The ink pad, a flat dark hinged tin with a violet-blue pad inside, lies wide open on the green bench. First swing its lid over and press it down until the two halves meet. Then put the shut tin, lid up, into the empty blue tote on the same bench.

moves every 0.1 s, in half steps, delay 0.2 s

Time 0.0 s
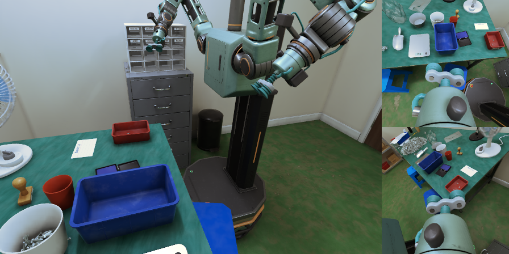C529 R459542502483555418404509526040e486475611 L539540365431571486498518598040e553457422

hold
R500496500 L500494500
R500482500e500482500 L500482500e500482500
R500466500e499464499 L500466500e500464497
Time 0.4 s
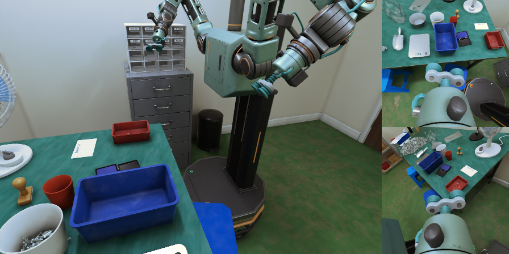C529 R459542502483555418404509525040e487475611 L539539365431571486498518598040e553457423

R500452500e500454500 L500454500e500454500
R500446500e508454503 L500446500e501454507
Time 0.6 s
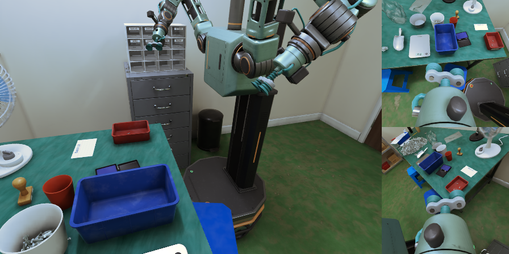C529 R459538502483555418404509525040e487471611 L539535365431571486498518598040e553454423

R500452500e506458503 L500452500e500458506
R501458501e501460501 L501456501e501460501
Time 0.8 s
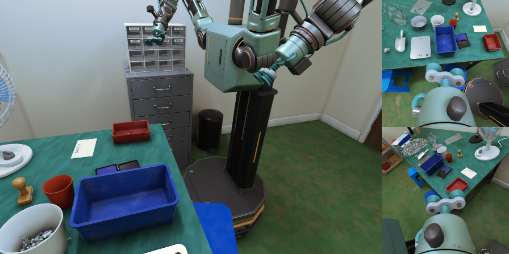C529 R459531502483555418404508525040e487466612 L539528365431571486498518598040e553449423

R500460500e500458500 L500460500e501458499
R500458500e500458500 L500460500e500458500
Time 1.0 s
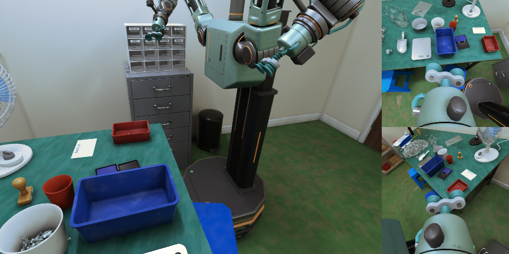C529 R460528502483555418404509526040e488462612 L539525365431571486498518598040e553444424

R500462500e497458500 L500462500e500458497
R500472500e489462497 L500470500e499460490
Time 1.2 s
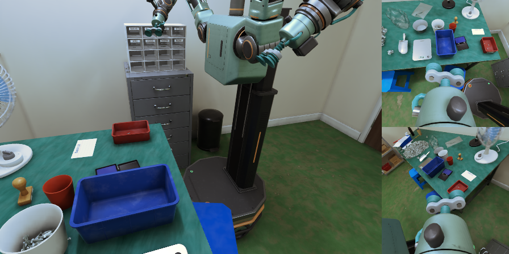C529 R459524502483555418404509526040e488457612 L539521365431571486498518598040e553440424

Re492478497 L500486500e497478491
Le499494496
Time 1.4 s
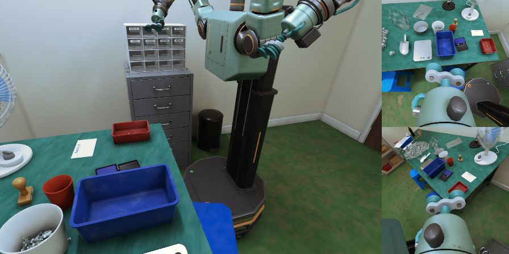C529 R460520502483555418404509525040e487453611 L539517365431571486498518598040e553435423

R500500500
hold
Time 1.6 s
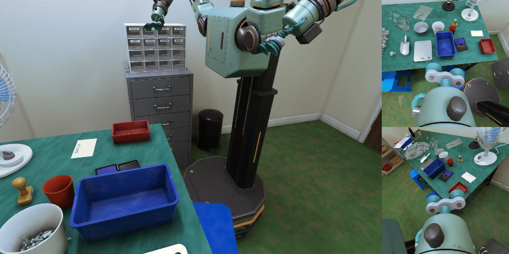C529 R459520502483555418404509526040e486452611 L539517365431571486498518598040e553435422

hold
L501498501469532494500
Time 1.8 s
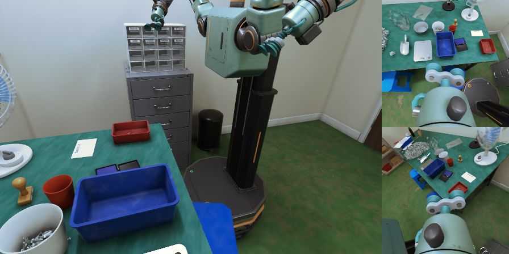C529 R459520502483555418404509526040e486452611 L539517365431571486498518598040e553435422

L500500500438564488500
L499500499424578485500
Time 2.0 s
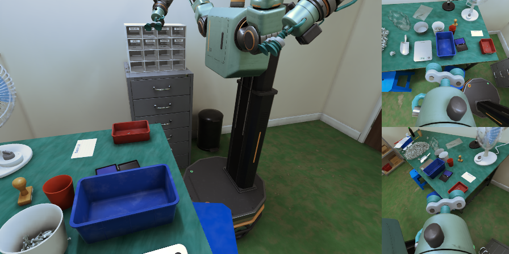C529 R460520502483555418404509526040e486452611 L540517365431571486514532594040e553435422

L500500500422580484500e487504493
L500500500424580485500
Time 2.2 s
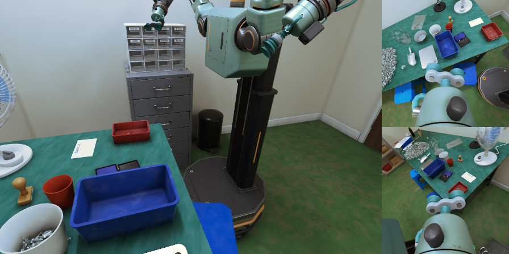C529 R459520502483555418404509526040e486452611 L539517365431571486534549580040e553435422

L499502501428576487500
L487514504449552488500
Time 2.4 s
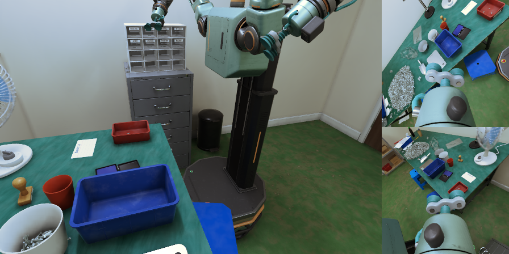C529 R459520502483555418404509526040e486452611 L539517365431571486561567542040e551435421

L473530510472528491500
L452548517482518490500e441516488
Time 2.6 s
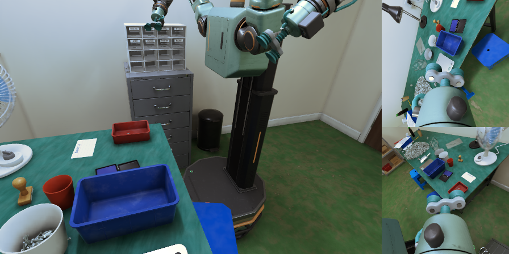C529 R460520502483555418404509526040e486452611 L538518365432571486568570523040e550436421

L439560521480520489500e425522487
L432570525477522489500e419528487
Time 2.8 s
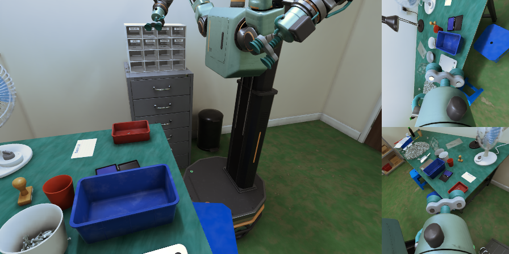C529 R460520502483555418404508526040e486452611 L534523367433573485571569513040e544437420

L429576525477524489500
L429578525477524486500e432530494
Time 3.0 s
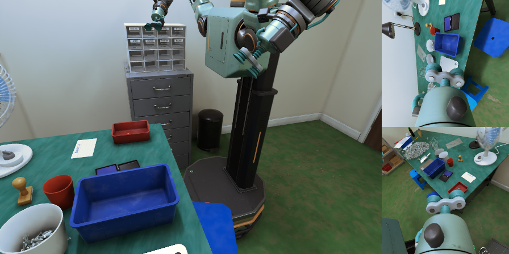C529 R459520502483555418404509526040e486452611 L526530369435574485575566501040e535440418

L429576528477524486500e441528500
L429574528476526487500e432536500
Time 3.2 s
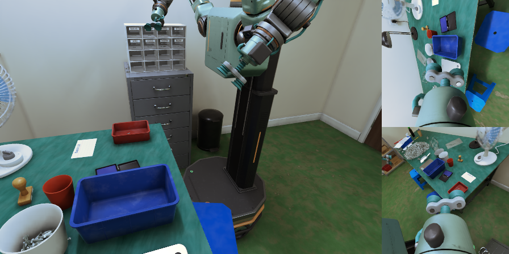C529 R459520502483555418404509526040e487452611 L518539372437576484578562489040e528443417

L428576526477526486500
L428578526477526486500
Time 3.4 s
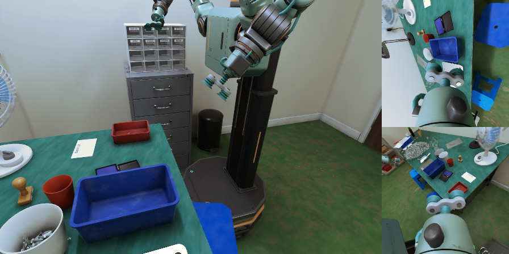C529 R460520502483555418404508526040e486452611 L509549375440578483579554473040e521447417

L428576526479526487500
L429576525480526486500
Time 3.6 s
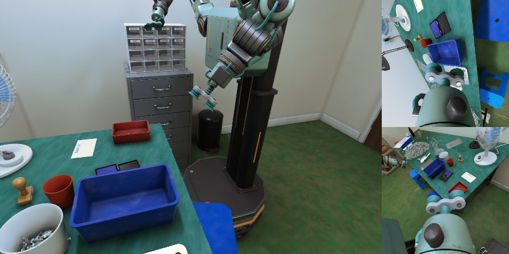C529 R460520502483555418404509526040e487452611 L503555377442580483579549464040e511453418

L429576525480528486500
L428576526479528484500e413580560
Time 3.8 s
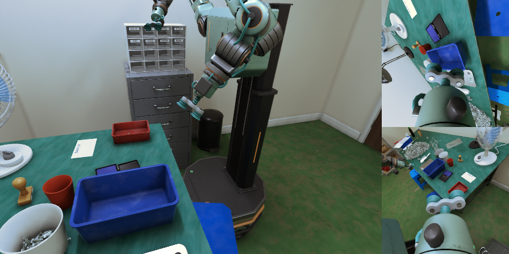C529 R459520502483555418404509526040e487452611 L493566380446582482577540450040e501460420

L428576526480528486500e416586572
L428578526480528486500e432582573
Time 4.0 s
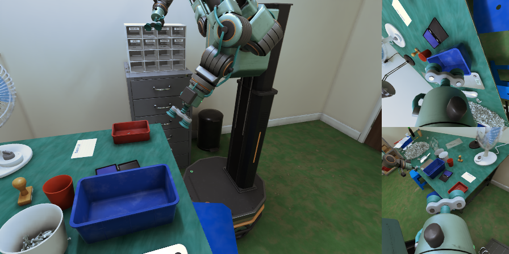C529 R460520502483555418404508526040e487452611 L487572382448583481574534442040e492469426

L429578525480528486500e457558559
L431576526480528486500e476538541
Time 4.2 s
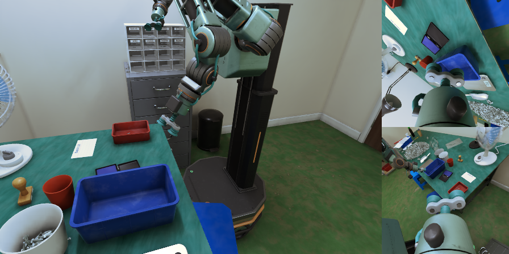C529 R459520502483555418404509526040e487452611 L477582386451585481568523430040e484478434

L432574525483528486500e484526521
L433572524483528486500e489522506
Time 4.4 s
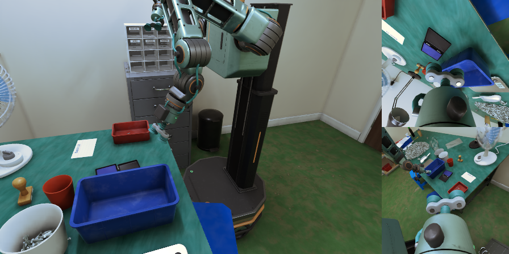C529 R459520502483555418404509526040e487452611 L471589388453586480563517424040e481482438

L436566521485526487500e492520494
L449552517489520489500e494518489
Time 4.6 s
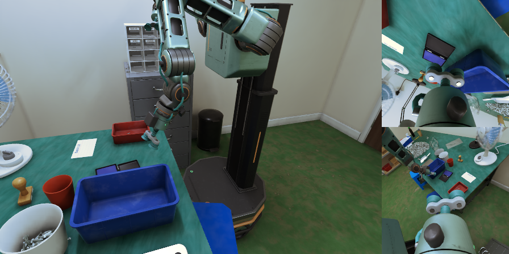C529 R460520502483555418404509526040e486452611 L462598391456587479553507415040e480485439

L465538512492514491500e496514490
L482518507494508497500e497508494
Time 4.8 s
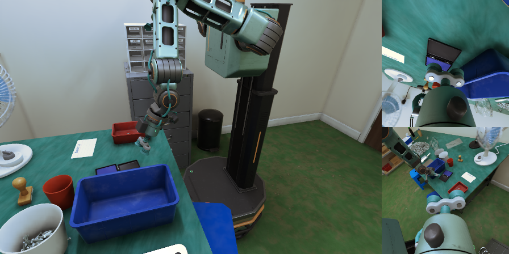C529 R459520502483555418404509526040e486452611 L457604393458588479547502412040e479487438

L494504503e499502499
hold
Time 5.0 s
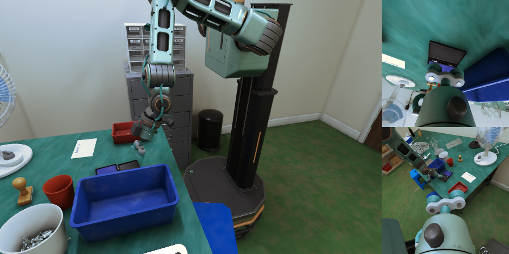C529 R459520502483555418404509526040e487452611 L456605393458588479545500411040e479488437

hold
L496512496503500492500
L490526493507500484500
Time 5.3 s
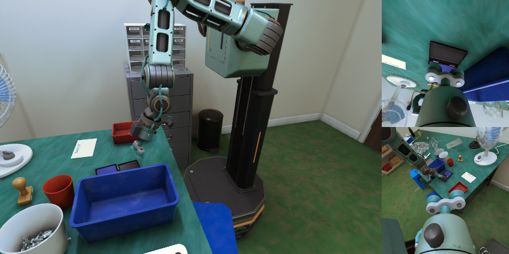C529 R460520502483555418404509526040e486452611 L455605393458588479545500411040e479488437

L485540490511500477500
L479548487514502472460
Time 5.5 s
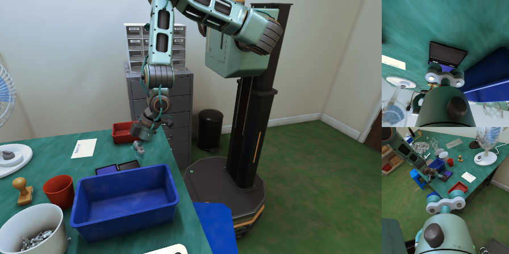C529 R460520502483555418404509526040e486452611 L454608393463591481545500411040e478490436

L476552487516502470500
L479550490513500473500
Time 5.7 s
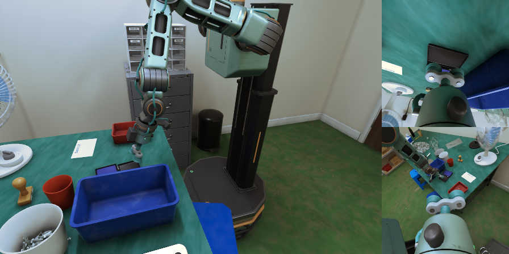C529 R460520502483555418404509526040e486452611 L452613392472595486545500411040e478494433

L486544491509500483500
L492538494506500492500
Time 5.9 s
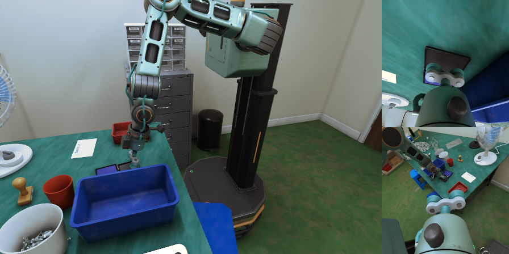C529 R459520502483555418404509526040e486452611 L450617390480597490545500411000e477500429

L496532499
L497526500
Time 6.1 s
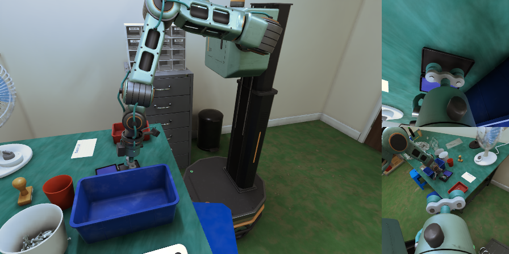C529 R459520502483555418404509526040e486452611 L449621390485599492545500411000e477504427

L500514500
hold
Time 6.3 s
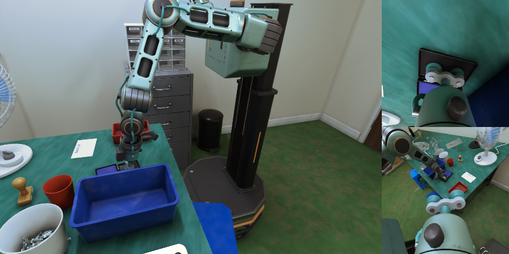C529 R460520502483555418404509526040e486452611 L448624389486599493545500411000e476506426

hold
hold
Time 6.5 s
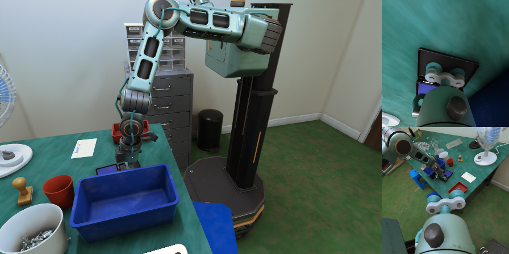C529 R460520503483555418404508526040e486452611 L448624389486599493545500411000e476506426

L504494501
L508476503
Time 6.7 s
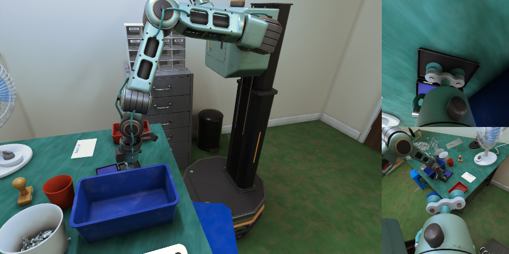C529 R460520502483555418404509526040e486452611 L448624389486599493545500411000e476506426

L508462503
L508460503
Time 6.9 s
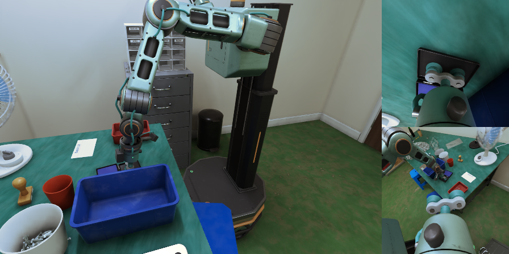C529 R459520502483555418404509526040e486452611 L449624390486599493545500411000e477504427

L506474503
hold
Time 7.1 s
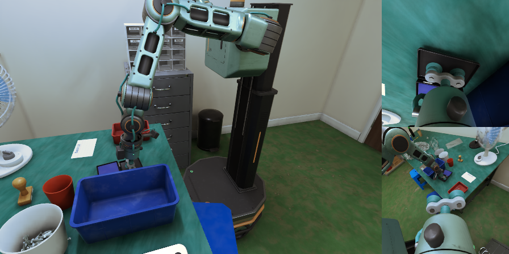C529 R459520502483555418404509525040e486452611 L450618390486599493545500411000e477500427

hold
hold
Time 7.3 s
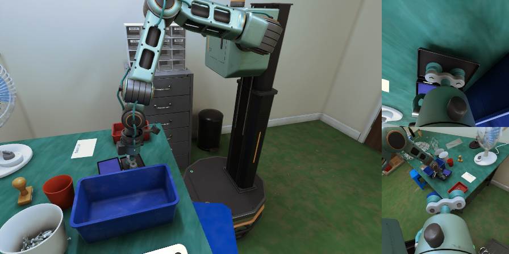C529 R460520502483555418404509526040e486452611 L450617390486599493545500411000e477499428

hold
hold
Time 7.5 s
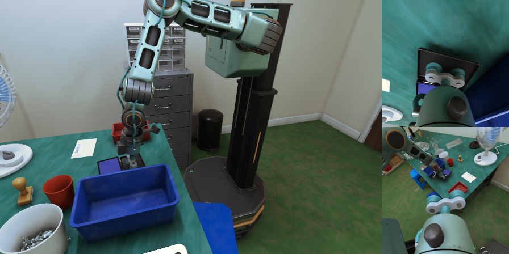C529 R459520502483555418404509526040e486452611 L450617390486599493545500411000e477499428

L516496504494502508500
L535496510490506515500
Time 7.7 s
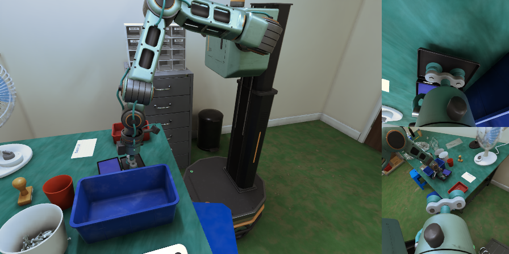C529 R459520502483555418404509526040e486452611 L450617390486599493545500411000e477499428

L564494519486508520500
L586492525486510520500e498486530
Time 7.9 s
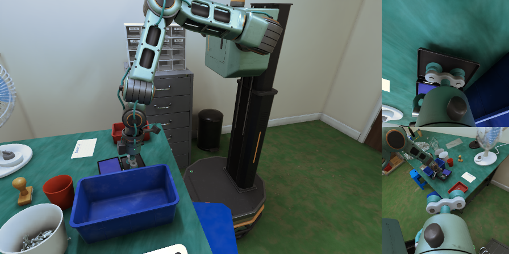C529 R459520502483555418404509526040e486452611 L452617391483598491544500410000e477497430

L599494529490512510500
L603502530497512500500
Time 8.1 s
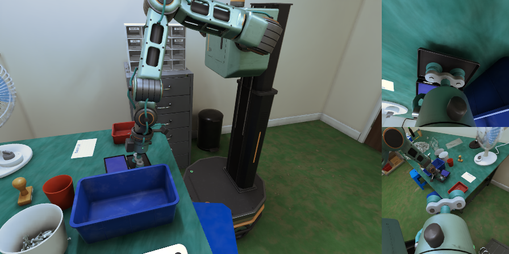C529 R459520502483555418404509525040e486452611 L460617393476596487541498409000e477496433

L592508527507510487500
L576514523514510477500
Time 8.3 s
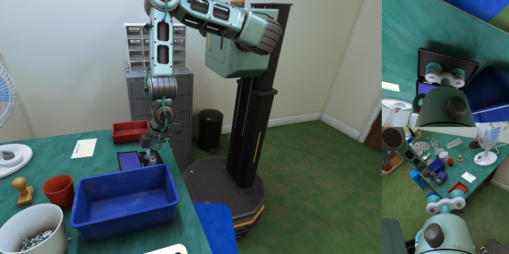C529 R460520502483555418404509525040e487452611 L471616397473595485536496407000e477495433

L552524516514508477500
L535532510510504485500
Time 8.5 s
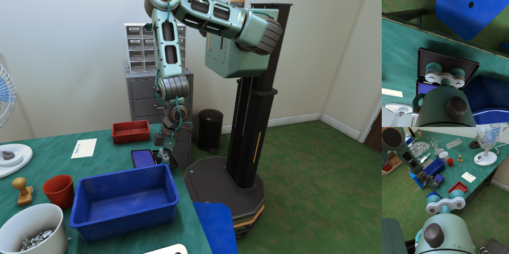C529 R460520502483555418404509525040e487452611 L480617399478597489533497406000e478496431

L518532504504502493500
L506528500503500497530
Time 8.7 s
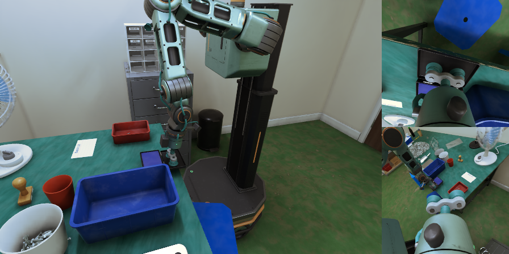C529 R460520502483555418404509526040e487452611 L486621401487599495530499405000e477498429

L500518500
hold
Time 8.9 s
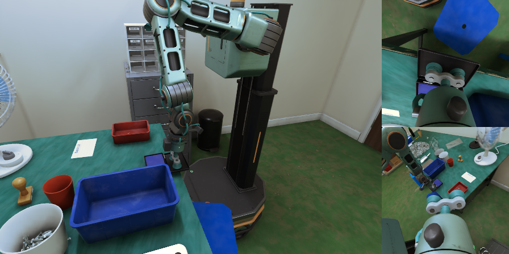C529 R459520502483555418404509526040e487452611 L487624401489599496530500405000e477501428

hold
hold
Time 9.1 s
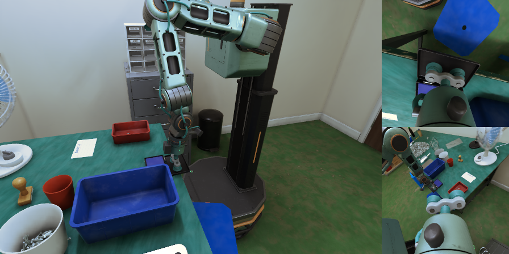C529 R460520502483555418404509526040e487452611 L487625401489599497530500405040e477502428

hold
hold
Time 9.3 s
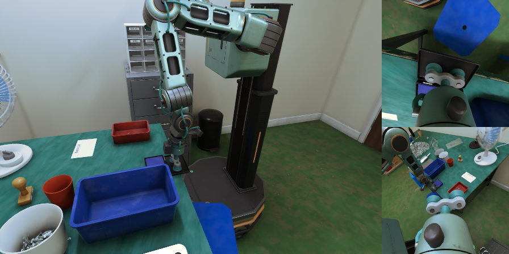C529 R459520502483555418404509526040e487452611 L487625401489599497530500405040e477502428

L503480500499500501500
L510466501497500506500
L530472510496500516500e506482492
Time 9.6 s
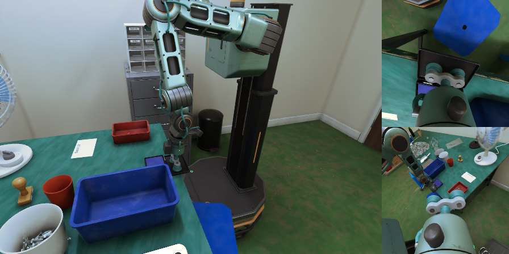C529 R459520502483555418404509526040e487452611 L487624401488599496530500405040e477501428

L548486517493500527500e506508469
L562496520490500532500
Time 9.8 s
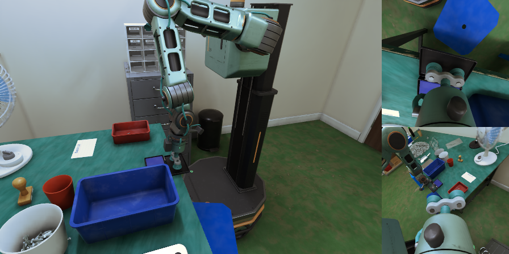C529 R459520502483555418404509526040e487452611 L488621402485599495530500405040e478498428

L562504520488500537500
L547522516490500538500
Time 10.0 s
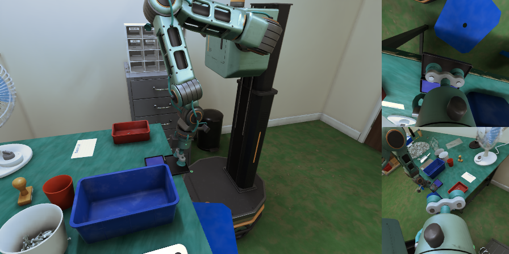C529 R459520502483555418404509525040e487452611 L494620404475596492530500404040e479501422

L528538506488498537500
L504550493488498531500
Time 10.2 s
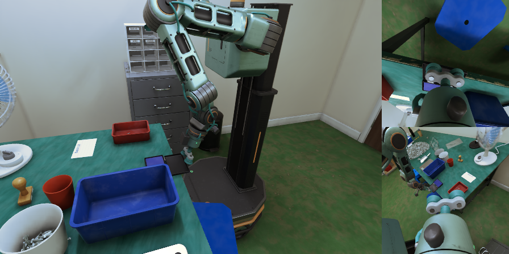C529 R459520502483555418404509525040e487452611 L500621407462592489529500404040e484509407

L485550487491498525500
L466526488496500516500
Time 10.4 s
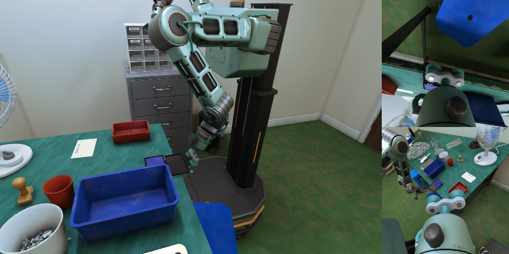C529 R460520502483555418404509525040e487452611 L503627407450585484530500405040e492522392

L458498488
L468470493
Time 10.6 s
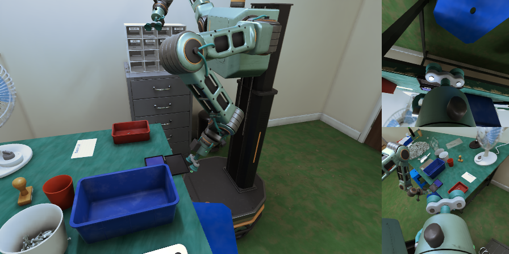C529 R460520502483556419404508525040e487452611 L500630405445581482531500405040e495528389

L486454497
L494448497
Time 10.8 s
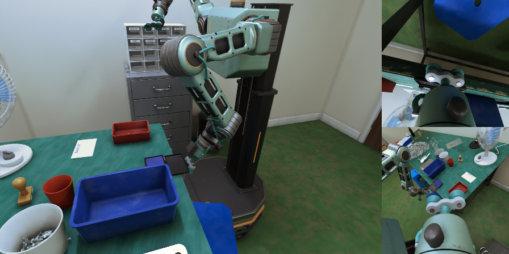C529 R459520502483555418404509526040e487452611 L496629404444581482530500405040e493522392

L490448496e493442513
L480452497e484436530
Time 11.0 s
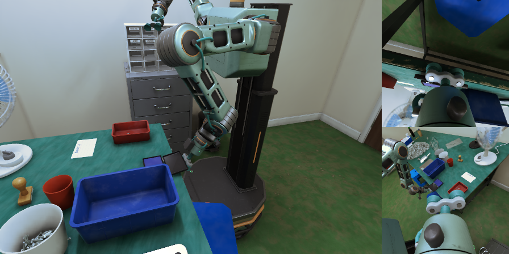C529 R459520502483555418404509525040e487452611 L495622404444581482530500405040e493516392

L472456494e476432547
L463464491
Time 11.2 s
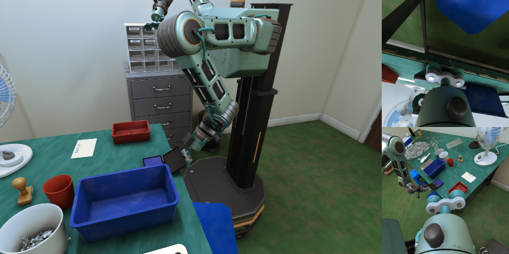C529 R460520502483555418404508525040e486452611 L494618404444581482530500405040e492509394

L459470487501500499500
L455480486503500494500
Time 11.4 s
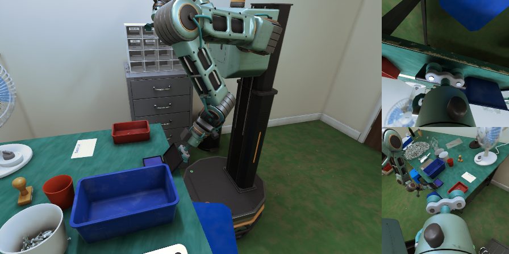C529 R459520502483555418404509526040e487452611 L490613403444581482530500405040e489503400

L453488484501500490500
L452500486503500486500
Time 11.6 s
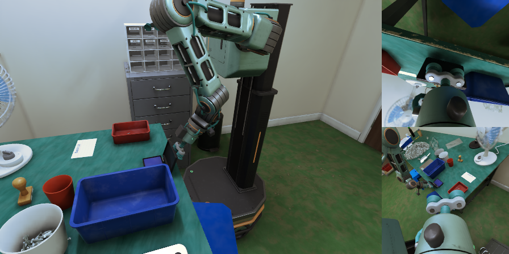C529 R460520502483555418404509526040e487452611 L485610401445582483530501405040e486497408

L452508486504500482500
L459510487507500476500
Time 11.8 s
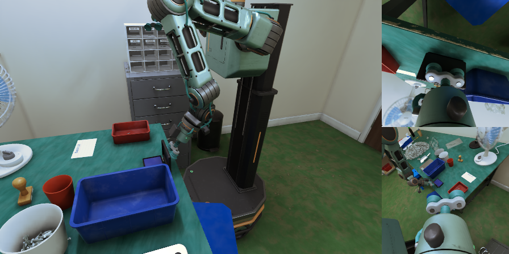C529 R460520502483555418404509526040e487452611 L480610399449585484530500405040e483493416

L465508490510500473500
L469504491510500470500
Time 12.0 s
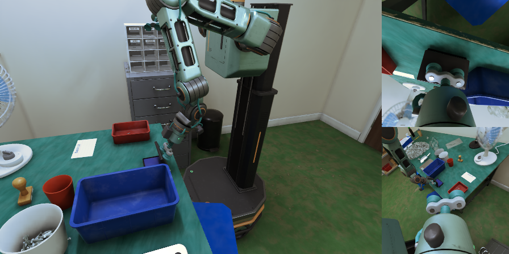C529 R459520502483555418404509526040e487452611 L475611398456589486530500405040e481491423

L472502491509500469500
L477500491507500473500
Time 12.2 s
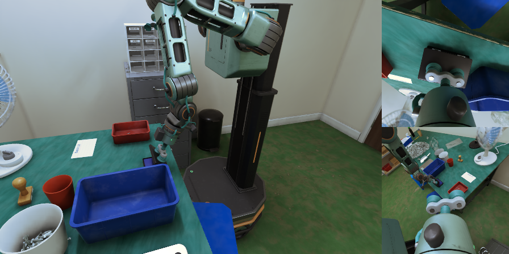C529 R460520502483555418404509526040e487452611 L472612397466593490530501405040e481490426

L483498494506500480500
hold
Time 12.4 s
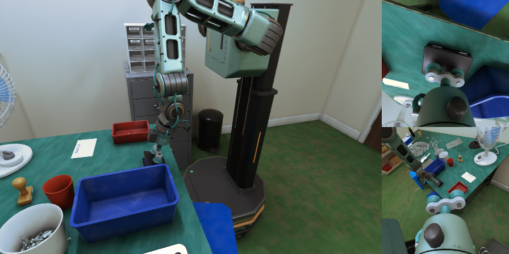C529 R460520502483555418404509526040e487452611 L470612396474596492530500405040e480489428

hold
hold
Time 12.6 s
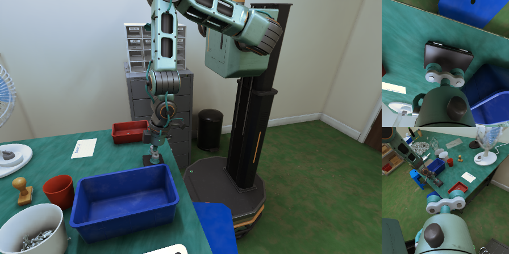C529 R459520502483555418404509526040e487452611 L468611395480598493531500405040e480489429

L500500500
L500502500501500499500
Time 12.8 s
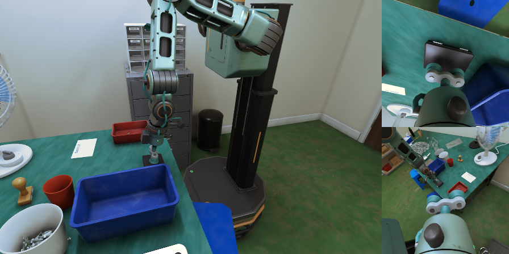C529 R460520502483555418404509526040e487452611 L468611395480598493531500405040e480489429

L499508499503500492500
L499516499504498484500
L499522499506498480500
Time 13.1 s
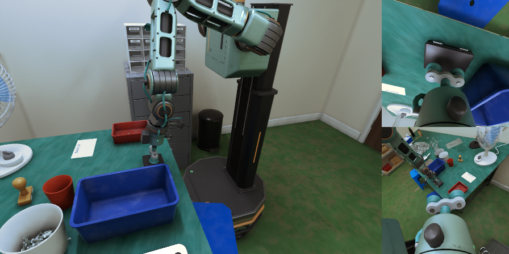C529 R459520502483555418404509526040e487452611 L468612395481598494531500405040e480490428

L497524497506498480500
L497526497506498486500
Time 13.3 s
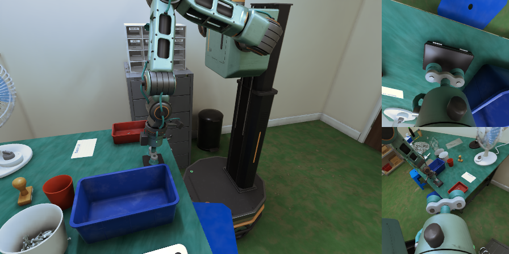C529 R460520502483555418404509526040e487452611 L468614395489599496532500405040e479492428

L499528499503498492500
L500528500
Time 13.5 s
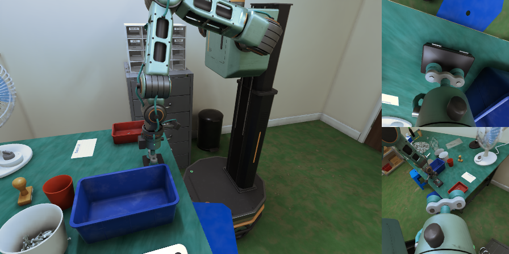C529 R459520502483555418404509526040e487452611 L467617395495600498532500405040e479495427

L500528500
L500528500
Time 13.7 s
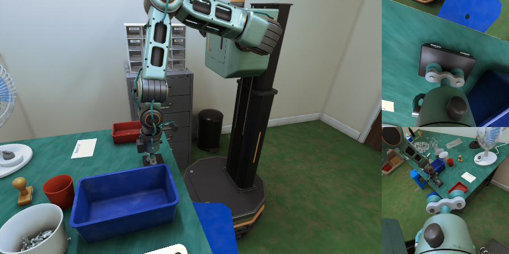C529 R459520502483555418404509526040e487452611 L467619395497600499533500405040e478497427

L500528500
L501524501
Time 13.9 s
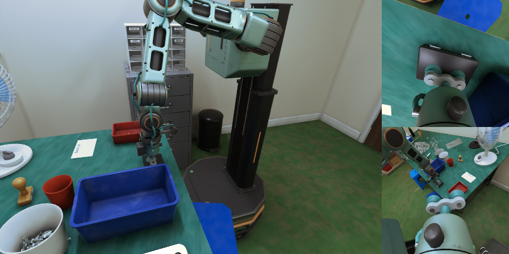C529 R460520502483555418404509526040e487452611 L467622395497600498533500405040e478499426

hold
hold
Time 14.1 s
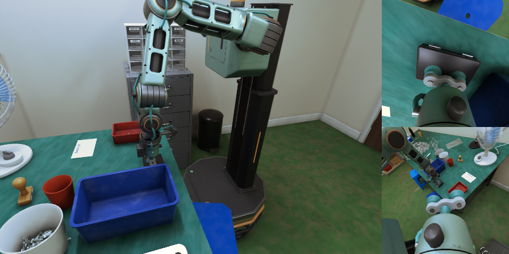C529 R460520503483555418404508525040e486452611 L467622395496600498533499405040e478500426

hold
L501518501501500499460
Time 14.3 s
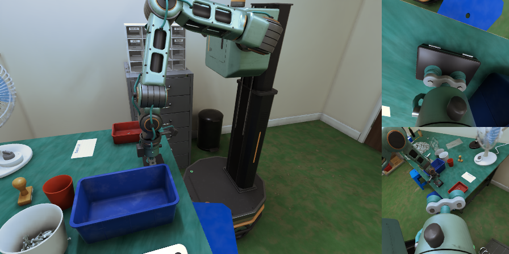C529 R460520503483555418404508525040e486452611 L467622395496600498533499405040e478500426

L501512501
L500506500
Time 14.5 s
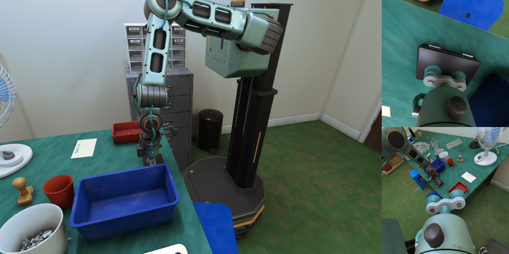C529 R460520503483555418404509525040e486452611 L467622395496600498533499405040e478500426

L500498500
L500480500
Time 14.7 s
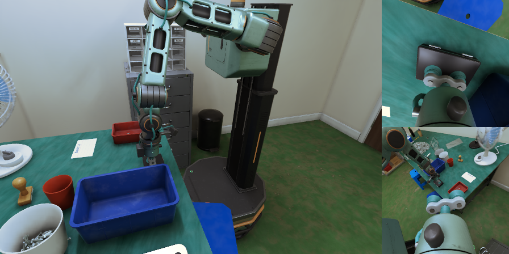C529 R460520502483555418404509526040e487452611 L467622395497600499533500405000e478499426

L500462500
L500450500e507460516
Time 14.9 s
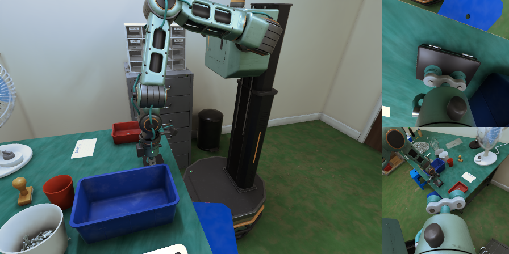C529 R459520502483555418404509526040e487453611 L467621395497600499533500405000e478498426

L500450500
L499468499
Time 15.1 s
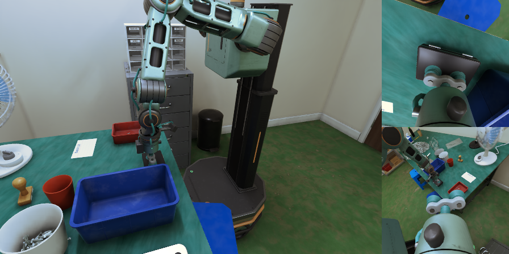C529 R459520502483555418404509526040e487452611 L467615395497600499533500406000e479494428

hold
L501500499
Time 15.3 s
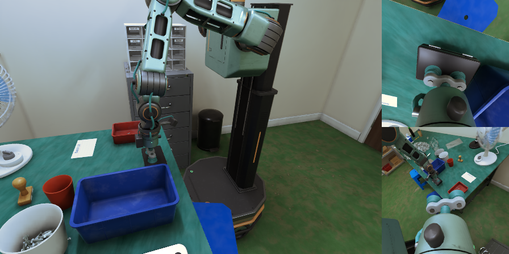C529 R460520502483555418404509526040e486452611 L467611395497600499533500405000e480490429

hold
L500498500
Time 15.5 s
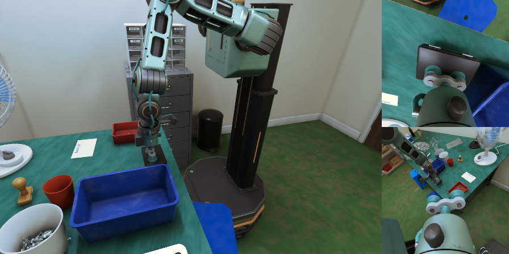C529 R459520502483555418404509526040e486452611 L467611395497600499533500405000e480490429

L500488500499494504500
L500476500496486507500
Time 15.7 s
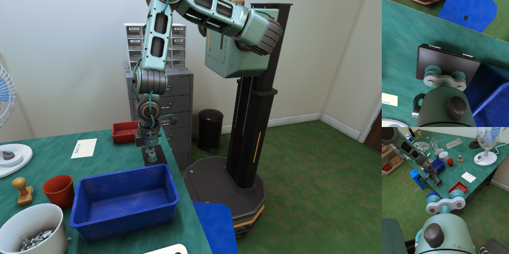C529 R459520502483555418404509526040e486452611 L467611395497600499533500406000e480490429

L499464499493478510500
L499456499491474514500
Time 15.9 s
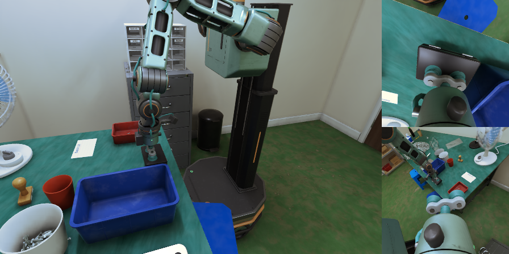C529 R459520502483555418404509526040e486452611 L467609395495600497537499407000e481488429

L500452494493470516500
L500450492493468516500
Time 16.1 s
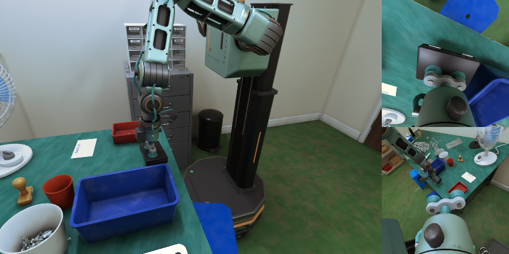C529 R459520502483555418404509525040e486452611 L467604394490599493546499411000e482483431

L499454484493466518500
L497458480493466518500
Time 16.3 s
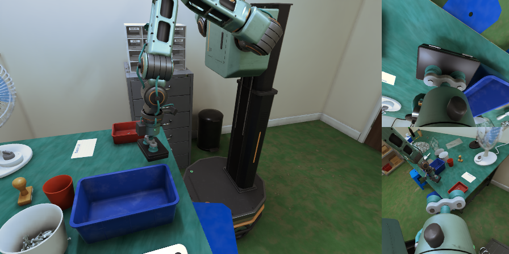C529 R460520502483555418404509525040e486452611 L467599394485598489556499417000e484478432

L497462475496466518500
L497468466498466518500
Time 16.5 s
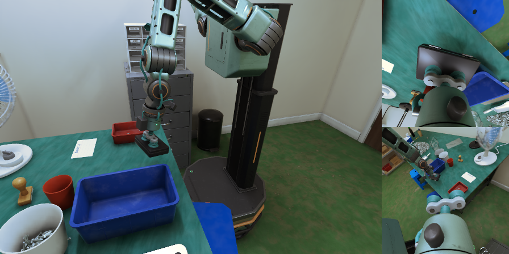C529 R460520502483555418404509525040e486452611 L467593391479596484568502427000e486474433

L497476455498466518500
L498484443498466518500
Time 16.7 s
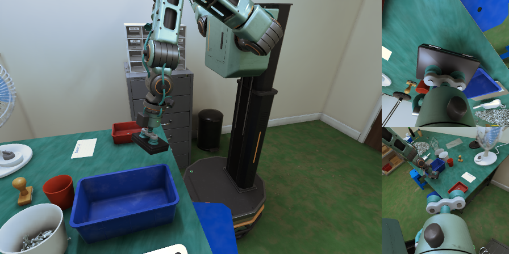C529 R459520502483555418404509525040e486452611 L466591388476595481575506434000e489472431

L495490435503466517500
L493494431506466514500e513506451
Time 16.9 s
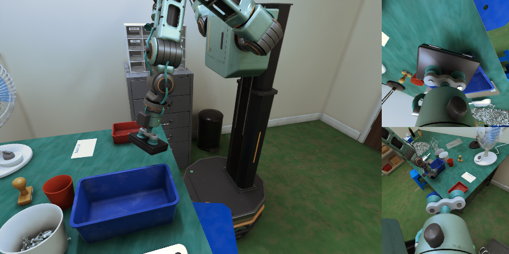C529 R460520502483555418404509525040e486452611 L466589383472593478582511444000e490471428

L496498428510466507500e513510451
L496500428511466503500
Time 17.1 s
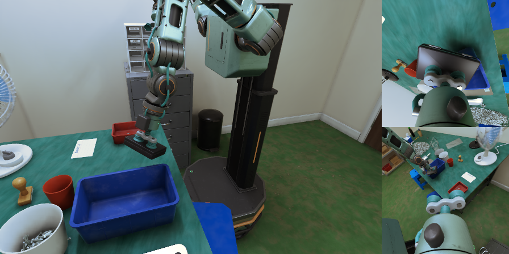C529 R460520502483555418404509525040e486452611 L466588373470592476589518457000e492471422

L496504431516466499500
L496506436517466494500
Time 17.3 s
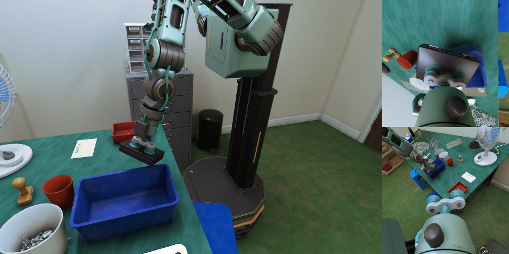C529 R460520502483555418404509525040e487453611 L465588368472593477592520467000e493472417

L496510439518468490500
L495516443517470489500
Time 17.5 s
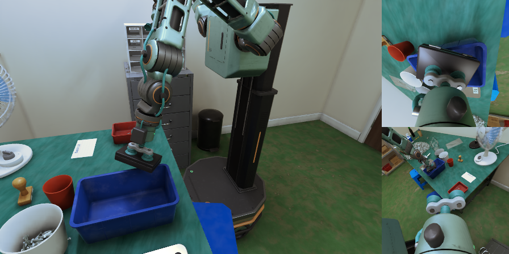C529 R460520502483555418404509526040e487452611 L465589361476595480596520480000e495474411

L498526449517470486500
L499536459516468485500
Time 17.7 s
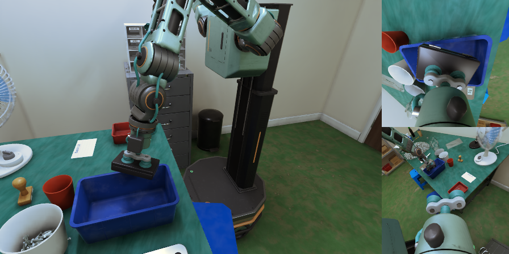C529 R460520502483555418404509526040e487452611 L464590355482597484598517492000e496478405

L499556473516470482500
L500576486514474483500
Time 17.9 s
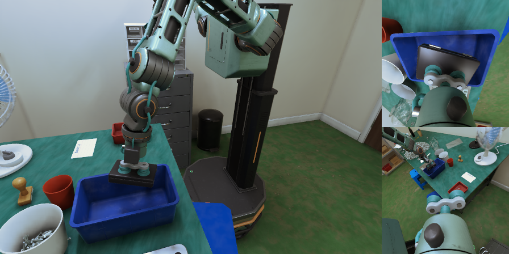C529 R460520502483555418404509526040e487452611 L464594350489599489599511505000e496483400

L500586494510482487500
L501584499504490493500
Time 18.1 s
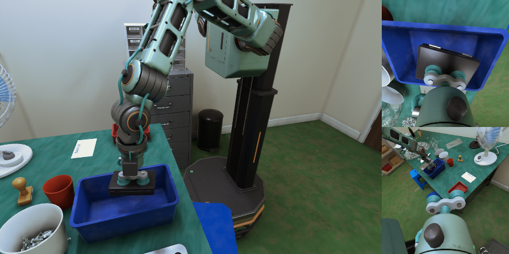C529 R460520502483555418404509526040e487452611 L464602349497600494599504515000e495491396

L500572500503496497500
L501560501500498500500
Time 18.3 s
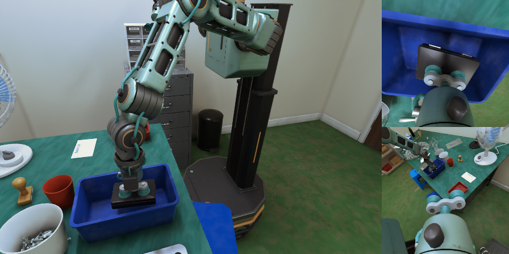C529 R459520502483555418404509526040e487452611 L464611348501600496598500520000e494500394

L501542501
L500530500500500500530
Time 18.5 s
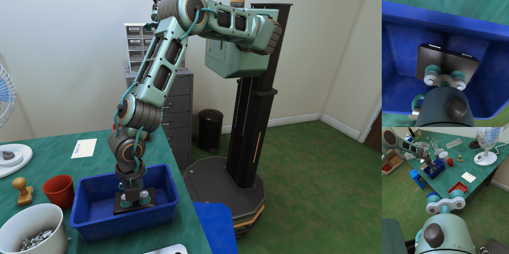C529 R459520502483555418404509526040e487452611 L464618348501600497598500521000e494506392

L500516500
hold
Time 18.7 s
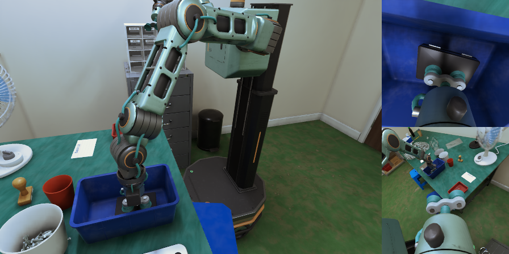C529 R460520502483555418404509526040e487452611 L464620348500600496598500521000e494508392

hold
L500508500500500500500
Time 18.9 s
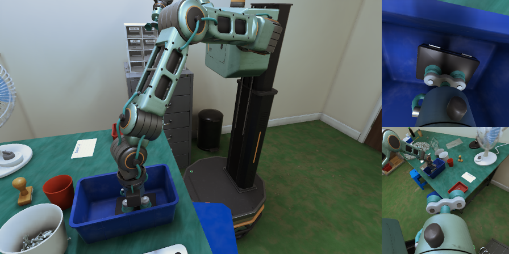C529 R460520503483555418404509526040e487452611 L464621348501600497598500521040e494509392

hold
hold
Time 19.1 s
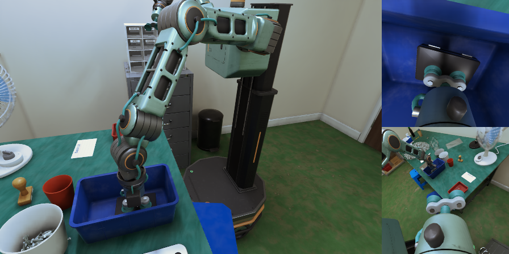C529 R460520502483555418404509526040e487452611 L464621348500600496598500521040e494508392

hold
L500492500
L500472500
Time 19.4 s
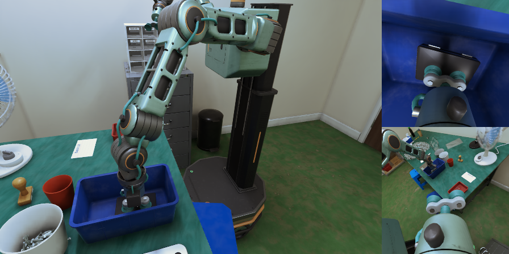C529 R460520502483555418404509526040e487452611 L464621348500600496598501521040e494509392

L500450500
L500432503499500501500
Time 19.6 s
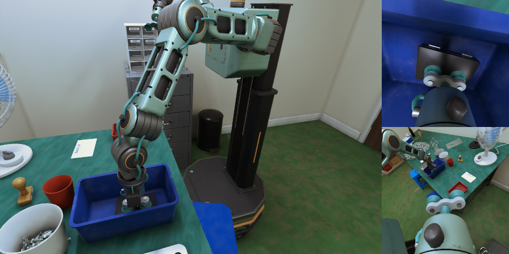C529 R460520502483555418404509526040e487453611 L464619348500600497598500521040e494506392

L504418507491500508500e503420528
L510416513484500518500
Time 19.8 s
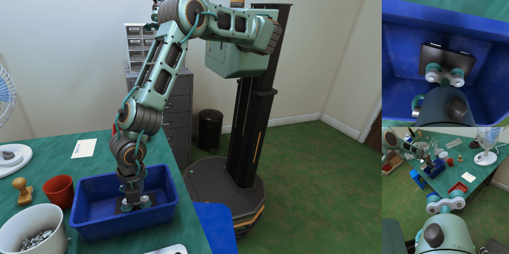C529 R459520502483555418404509526040e487453611 L464614348500600497598500521040e495500393

L515426516479500524500
L518442519477500525500
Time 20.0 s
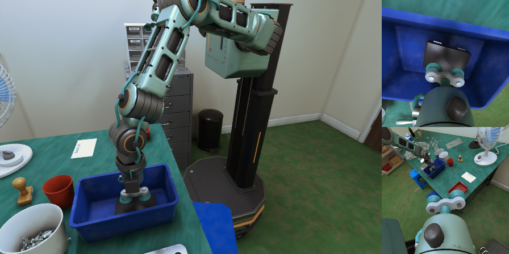C529 R459520502483555418404509526040e487452611 L465602350494599490598508520040e495490397

L517452517477500525500
L515458516479500524500
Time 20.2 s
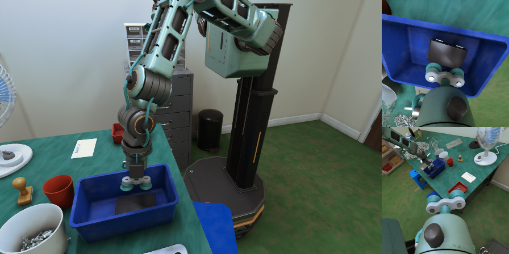C529 R460520502483555418404509525040e487452611 L467596352484597482596519519040e497481401

L513466513483500520500
L510476510487500513500
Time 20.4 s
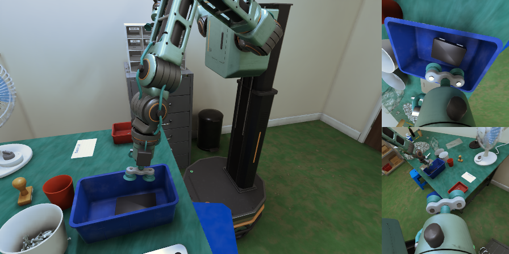C529 R460520502483555418404509525040e487452611 L469591353475593474594529517040e499475404

L504488504493500507500
hold
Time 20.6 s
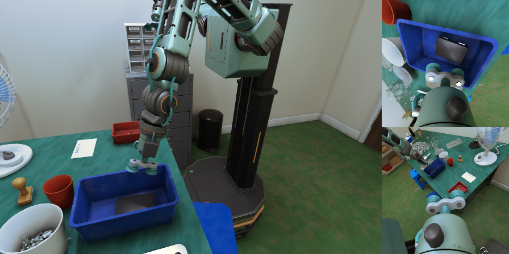C529 R460520502483555418404509525040e487452611 L470589354471591470593534516040e500473405

hold
L500500500
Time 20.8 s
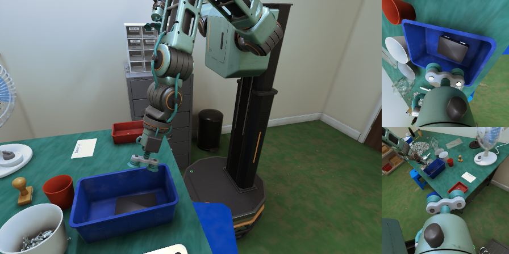C529 R460520502483555418404509525040e487452611 L470588355469590468592537515040e500472405

hold
hold
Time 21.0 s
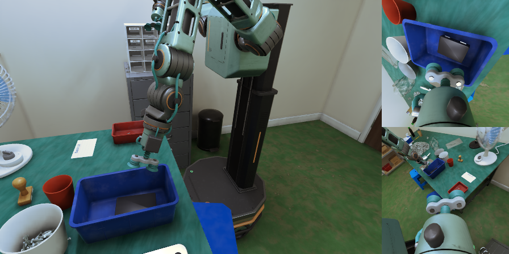C529 R459520502483555418404509526040e487452611 L470588355469590469592536515040e500472405

hold
hold
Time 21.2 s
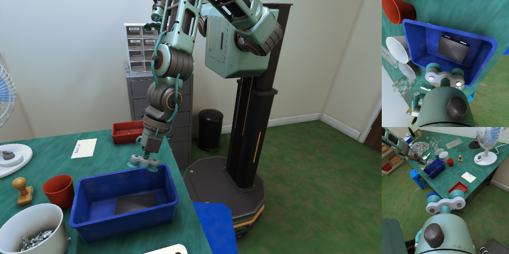C529 R460520502483555418404509526040e487452611 L470588355470590469592536515040e500472405

hold
hold
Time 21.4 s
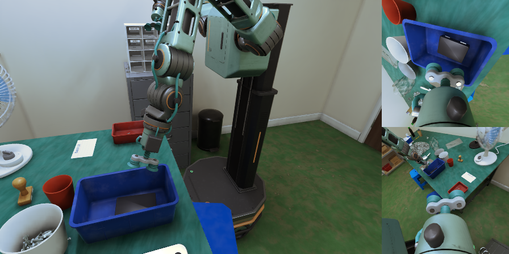C529 R459520502483555418404509526040e487452611 L470588355470590469592536515040e500472405

hold
hold
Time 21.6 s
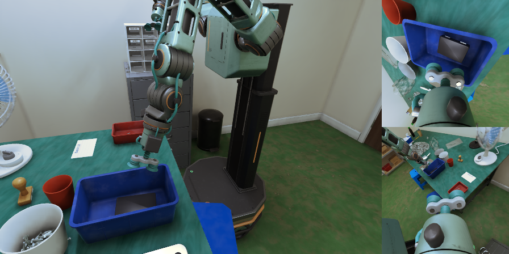C529 R459520502483555418404509526040e487452611 L470588355470590469592536515040e500472405

hold
hold
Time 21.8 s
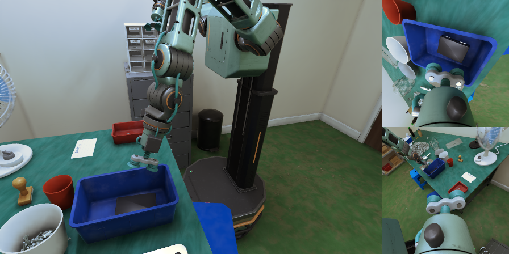C529 R460520502483555418404509526040e487452611 L470588355470590469592536515040e500472405

done
